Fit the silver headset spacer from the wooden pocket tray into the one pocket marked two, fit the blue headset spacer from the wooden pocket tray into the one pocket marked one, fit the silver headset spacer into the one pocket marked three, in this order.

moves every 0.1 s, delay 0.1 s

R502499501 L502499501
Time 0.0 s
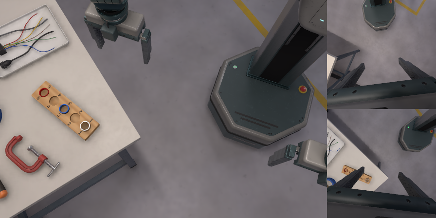C572 R470684349500600500594500466128e484615434 L581680268500600500594500466128e665624268

R501499501
R499499502500501500500
R496500503499503500500
R492501504498505500500
R488503506498507500500
R483504508497509500500 L501499501
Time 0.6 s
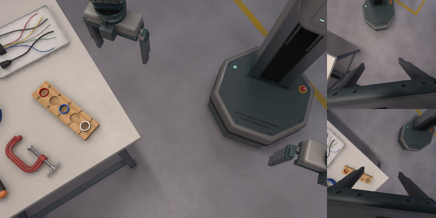C572 R468684350500600499593499463128e483617435 L581680268500600500594500466128e665624268

R480507509497511500500
R476510510496514499500
R473512511496516499500
R471516512496517498500e494529508
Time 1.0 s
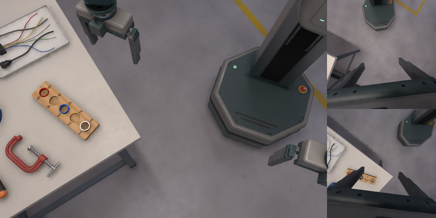C572 R462687352501600495587497451128e482624439 L581680268500600500594500466128e665624268

R470519512497518498500e494531507
R470523511497519498500e493536505
R471527510497520497500e493538503
R471531507497520497500e492542499
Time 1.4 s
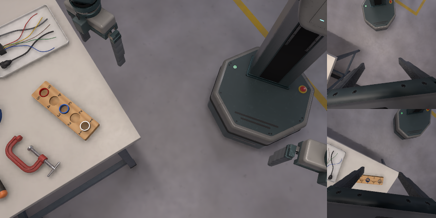C572 R452693355502600491576492435128e481634441 L581680268500600500594500466128e665624268

R473535505498520496500e492546496
R475538501498520496500e491546491
R478540496499520496500
R481541491500519496500
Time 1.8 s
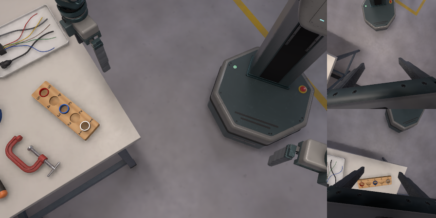C572 R442704357505599487559487420128e478647440 L581680268500600500594500466128e665624268

R483541486501518496500e491548474
R486540481502517496500e492544469
R488537476502517497500e493540464
R491534471503515498500e494535460
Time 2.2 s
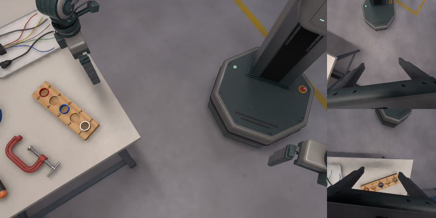C572 R437718352508599487541485410128e476660432 L580680268500600500594500466128e665624268

R493530467503514498500e495532456
R495526464504513499500e496526453
R496521462504512500500e497520452
R497516461504511502500e498514453
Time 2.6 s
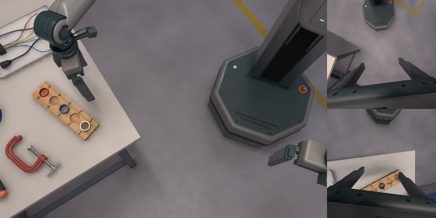C572 R434728342509599489526487404128e475669418 L581680268500600500594500466128e665624268

R498510461504510503500e499509453
R498505462504509504500e500505454
R498500463504508504500e501501454
R498497465504507505500e502499456
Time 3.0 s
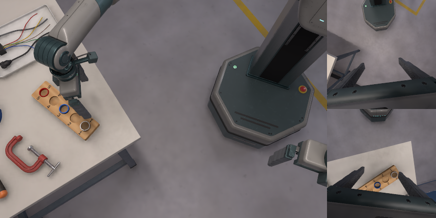C572 R433732329506600493516492402128e474671405 L581680268500600500594500466128e665624268

R498494468504507505500e503497459
R498491471503506505500e503495462
R498490474503505505500e504494466
R498489478502505505500e503493470
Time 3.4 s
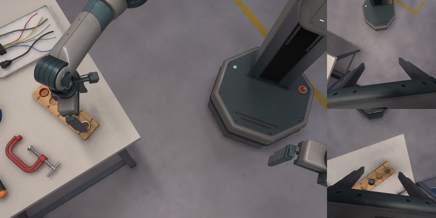C572 R432731319501600497509497400128e475669393 L581680268500600500594500466128e665624268

R499489481502504505500e503494473
R498490486501503504500e503495480
R500492489501502503500e503496483
R500494493
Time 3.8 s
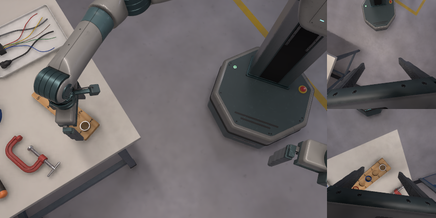C572 R431728313496600499505500400128e476667387 L581680268500600500594500466128e665624268

hold
hold
hold
hold
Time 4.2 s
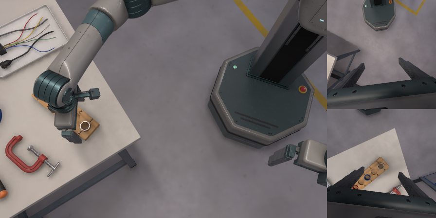C572 R431727311495600500504500400128e476667386 L581680268500600500594500466128e665624268

hold
hold
R503497501
hold
R503497502
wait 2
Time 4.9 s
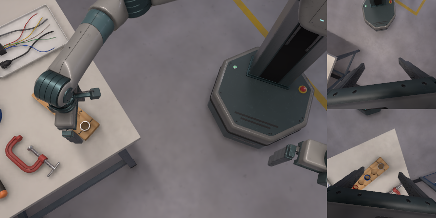C572 R431726312495600500504500400128e476667386 L581680268500600500594500466128e665624268

hold
R501505501500500500465
R500513501500500500460
R499525502500500500460
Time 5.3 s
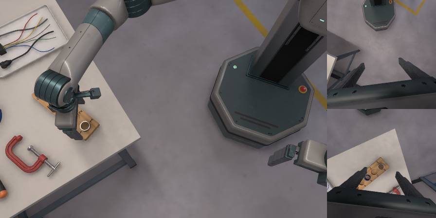C572 R431728312495600500504500400088e476667386 L581680268500600500594500466128e665624268

R499533502500500501462
R499536503
R500535502
R501530502
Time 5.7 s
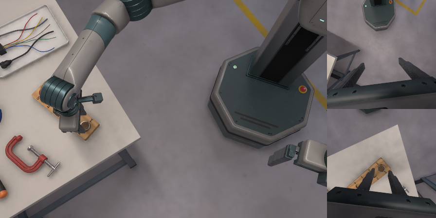C572 R430739312495600500504500400050e477672386 L580680268500600500594500466128e665624268

R501525501
R501519501
R501513501
R501507501
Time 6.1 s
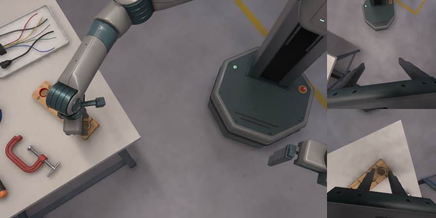C572 R430747312495600500504500400050e477675386 L581680268500600500594500466128e665624268

hold
hold
hold
R502498500500500500475
hold
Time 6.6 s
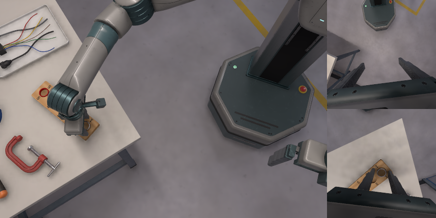C572 R430748312494600500504500400050e478675386 L581680268500600500594500466128e665624268

hold
hold
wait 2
R501496501
R501494501
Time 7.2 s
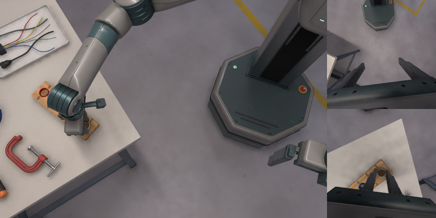C572 R430747312495600500504500400034e478675386 L581680268500600500594500466128e665624268

R501490501
R501487502
R498486504
R493486508
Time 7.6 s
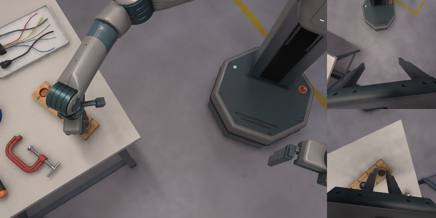C572 R430744313495600500504500400034e477674386 L581680268500600500594500466128e665624268

R485490514
R479493519
R477498520
R480501517
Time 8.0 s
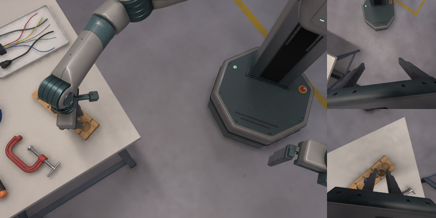C572 R424742317495600500504500400034e477673387 L581680268500600500594500466128e665624268

R486505512
R493506507
R498505504
hold
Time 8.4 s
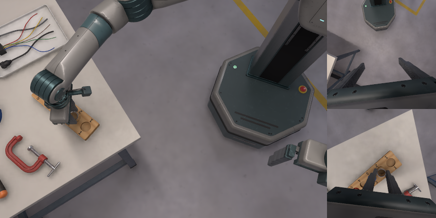C572 R420744320495600500504500400034e477673387 L581680268500600500594500466128e665624268

R501500502
hold
hold
hold
hold
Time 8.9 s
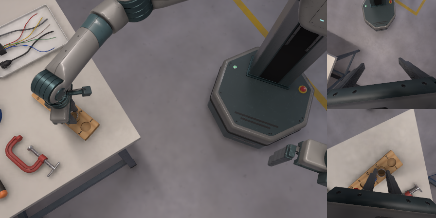C572 R420745320495600500504500400034e477673388 L581680268500600500594500466128e665624268

R502499500
R502500500
R501502500
R501503501
R501504501
R502504501
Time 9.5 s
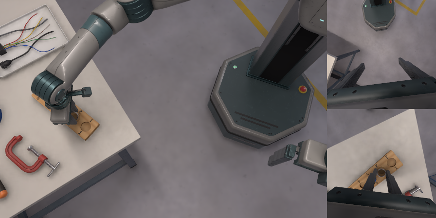C572 R420746320495600500504500400034e477674387 L581680268500600500594500466128e665624268

R502503501
R502503500
hold
hold
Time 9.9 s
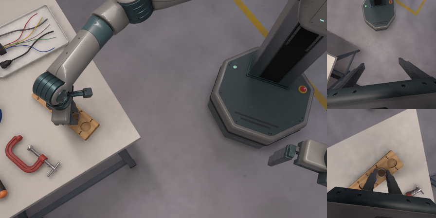C572 R420748320495600500504500400034e477675387 L581680268500600500594500466128e665624268

hold
R501499501499500500516
hold
hold
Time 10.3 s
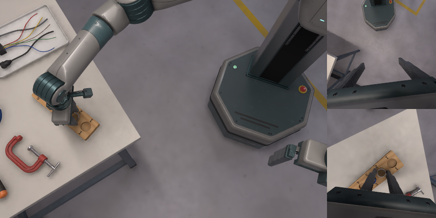C572 R420748320495600500504500400050e477675387 L581680268500600500594500466128e665624268

hold
R502496501
R502493501e499495495
R502490500
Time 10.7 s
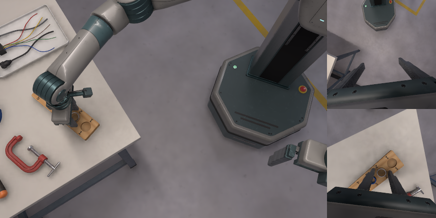C572 R420747320495600500504500400050e477674388 L581680268500600500594500466128e665624268

R501488500
R502489501
hold
hold
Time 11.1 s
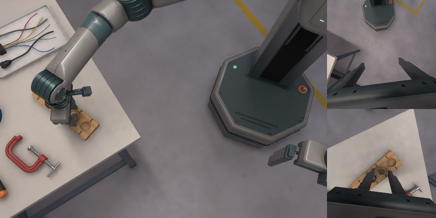C572 R420745320495600500504500400050e477672388 L581680268500600500594500466128e665624268

hold
hold
R497498504
R492498508
R484498514
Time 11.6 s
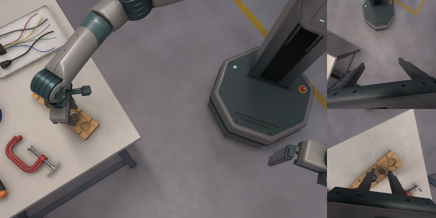C572 R419744321495600500504500400050e477672388 L581680268500600500594500466128e665624268

R479499518
R478500520
R480501518
R486503513
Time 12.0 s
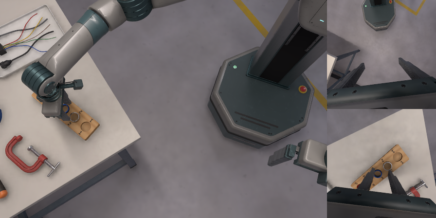C572 R412745326495600499504500400050e477672387 L580680268500600500594500466128e665624268

R492506508
R497508504
R500508503
R501506502
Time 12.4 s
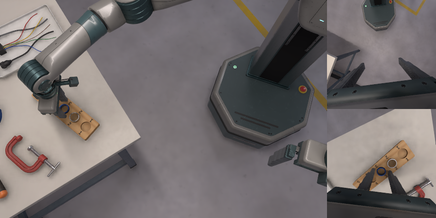C572 R410747328495600499504500400050e477673385 L581680268500600500594500466128e665624268

hold
hold
R502499501
R502499501500501500475
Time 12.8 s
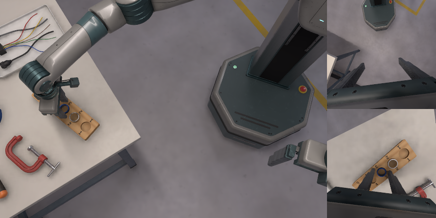C572 R409748328495600500504500400050e477673385 L581680268500600500594500466128e665624268

hold
hold
R502498501500500500500
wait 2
R502496501
R502492501
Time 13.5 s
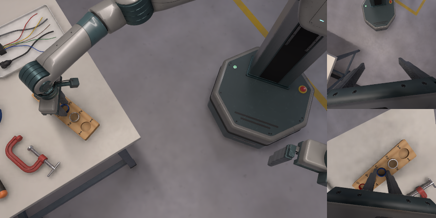C572 R409749328495600500503500400034e477673385 L581680268500600500594500466128e665624268

R502486501
R502482500
R506480498
R511481493
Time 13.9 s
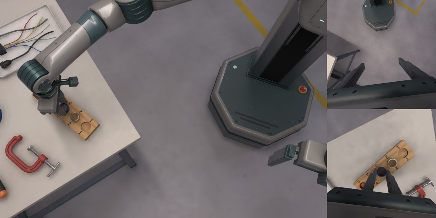C572 R410745328495600500503500400034e477671386 L581680268500600500594500466128e665624268

R523484484
R534489475
R543494468
R546498466e502503495
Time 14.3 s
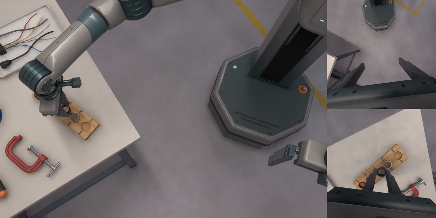C572 R416741323494600500503500400034e476671388 L581680268500600500594500466128e665624268

R541502470
R533506477
R521509486
R512511492
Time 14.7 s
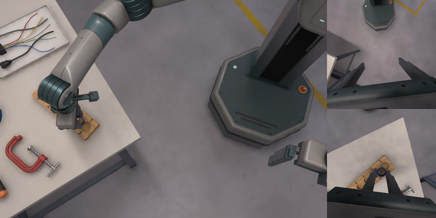C572 R428742314494600500503500400034e477672387 L581680268500600500594500466128e665624268

R506509497
R503507499
hold
R502501501
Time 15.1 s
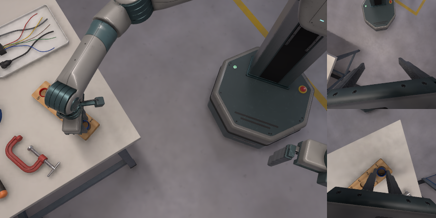C572 R430745312495600500503500400034e477674386 L580680268500600500594500466128e665624268

hold
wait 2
R501499501
R501500501
R502501501
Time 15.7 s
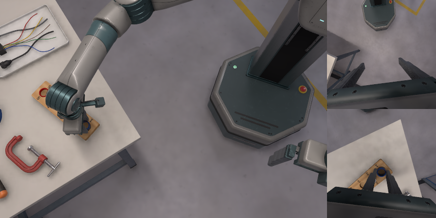C572 R430746312495600500503500400034e477674386 L581680268500600500594500466128e665624268

R502502501
R502503501
R501504501
R501504501
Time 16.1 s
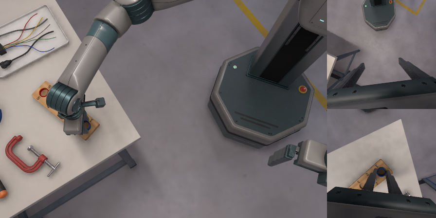C572 R430747312495600500503500400034e477675386 L581680268500600500594500466128e665624268

R501504501
R501503500
hold
hold
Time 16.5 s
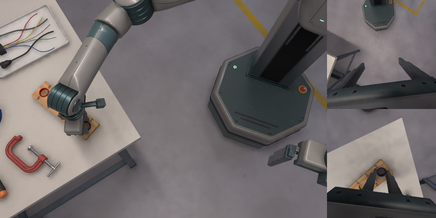C572 R430749312495600500503500400034e478675386 L581680268500600500594500466128e665624268

hold
hold
R502499501500500500516
hold
hold
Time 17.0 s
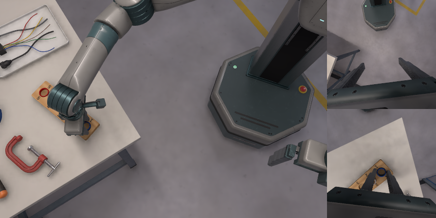C572 R430749312495600500503500400050e478675386 L580680268500600500594500466128e665624268

R501498501
R501496501
R501491501
R501487501
R501485500
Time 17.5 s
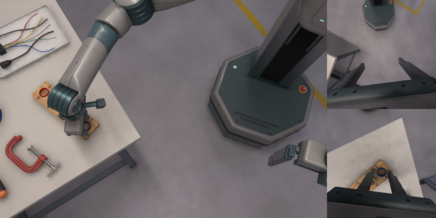C572 R430748312495600500503500400050e477675386 L581680268500600500594500466128e665624268

R502487500
R502491501
hold
R501497501
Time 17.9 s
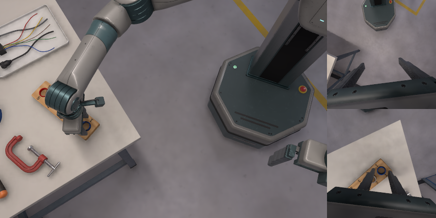C572 R430744312495600500503500400050e477674387 L581680268500600500594500466128e665624268

hold
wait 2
R497498504
R492498508
R485498514
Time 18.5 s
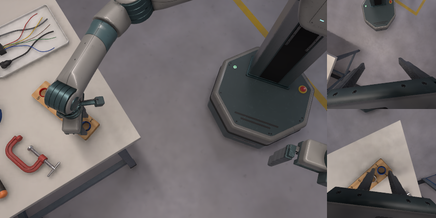C572 R430744313495600500503500400050e477674387 L581680268500600500594500466128e665624268

R480499518
R478500519
R480501518
R486502513
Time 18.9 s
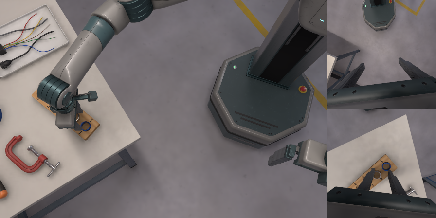C572 R423744318495600500503500400050e477673387 L580680268500600500594500466128e665624268

R492504508
R497506504
R500506502
R501505501
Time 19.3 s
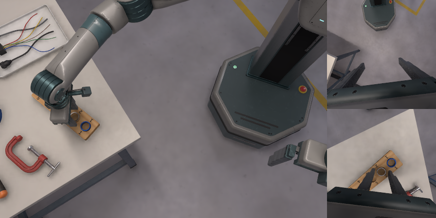C572 R420746320495600500503500400050e477674387 L581680268500600500594500466128e665624268

hold
hold
hold
R502499501500500500475
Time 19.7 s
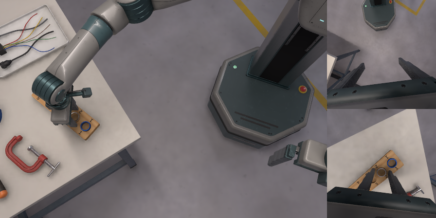C572 R420748320495600500503500400050e477674387 L581680268500600500594500466128e665624268

hold
hold
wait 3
R501496501
R501494501
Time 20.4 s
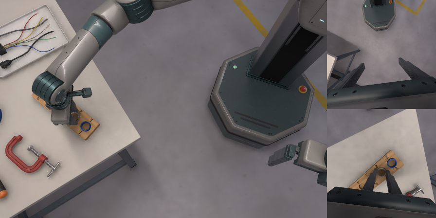C572 R420748320495600500503500400034e477674387 L581680268500600500594500466128e665624268

R501489501
R501486501
R498485504
R493487507
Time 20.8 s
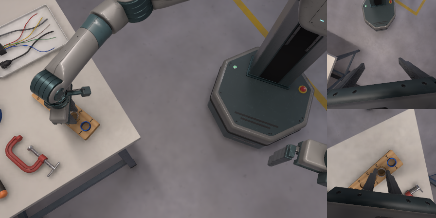C572 R420744320495600500503500400034e477673387 L581680268500600500594500466128e665624268

R485490514
R479493519
R478497520
R480501518
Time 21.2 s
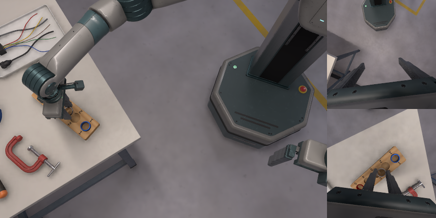C572 R414742325496600500503500400034e477672387 L581680268500600500594500466128e665624268

R487505512
R492506507
R497505504
hold
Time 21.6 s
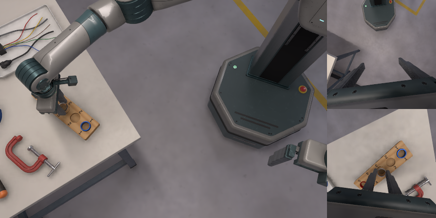C572 R410744328496600500503500400034e477672385 L581680268500600500594500466128e665624268

R501500502500500501500
hold
R502498501
hold
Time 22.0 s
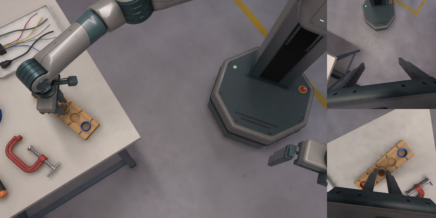C572 R409745328495600500503500400034e477672385 L581680268500600500594500466128e665624268

hold
R502499501
R503500501
R503502501
R502503501
R502503501
R502503501
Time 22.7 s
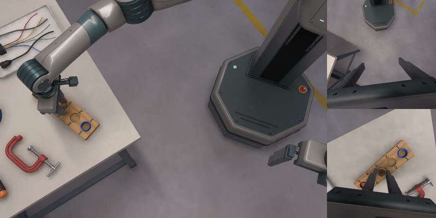C572 R409746328495600500503500400034e477673385 L581680268500600500594500466128e665624268

R502503501
R502503501
R502502501
hold
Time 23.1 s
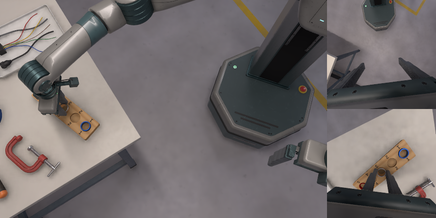C572 R410748328495600500503500400034e477673385 L581680268500600500594500466128e665624268

hold
R502500501500500500516
hold
hold
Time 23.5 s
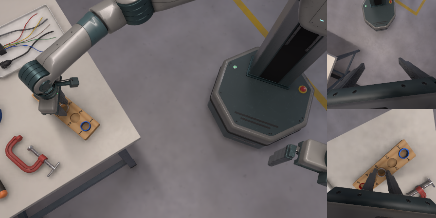C572 R410748328495600500503500400050e477674385 L581680268500600500594500466128e665624268

hold
R502496500
R502491501
R502485501
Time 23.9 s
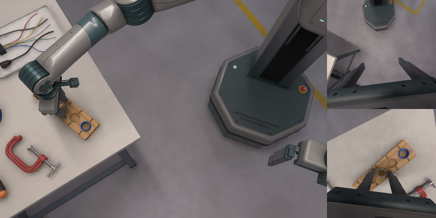C572 R410748328495600500503500400050e477673385 L581680268500600500594500466128e665624268

R502473501e498487499
R503462501e497482501
R503449501
R504441501
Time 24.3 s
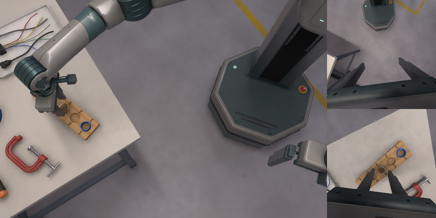C572 R410738328495600500503500400050e476669387 L580680268500600500594500466128e665624268

R504439501
R504442501
R504453501
R503464501
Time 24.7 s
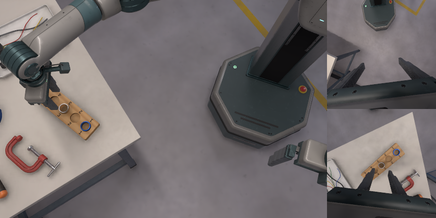C572 R410720328495600500503500400050e475661388 L581680268500600500594500466128e665624268

R503478501
hold
hold
hold
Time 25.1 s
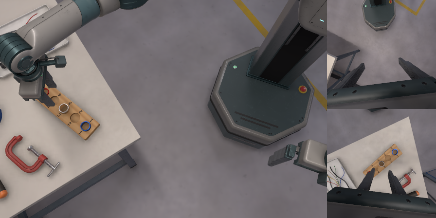C572 R411715328495600500503500400050e475659387 L581680268500600500594500466128e665624268

hold
hold
hold
hold
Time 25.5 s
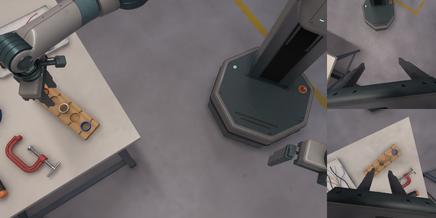C572 R411715328495600500503500400050e475659387 L581680268500600500594500466128e665624268

hold
hold
hold
hold
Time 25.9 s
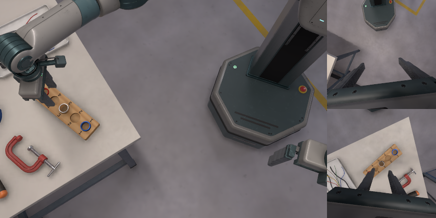C572 R411715328495600500503500400050e475659387 L581680268500600500594500466128e665624268

done
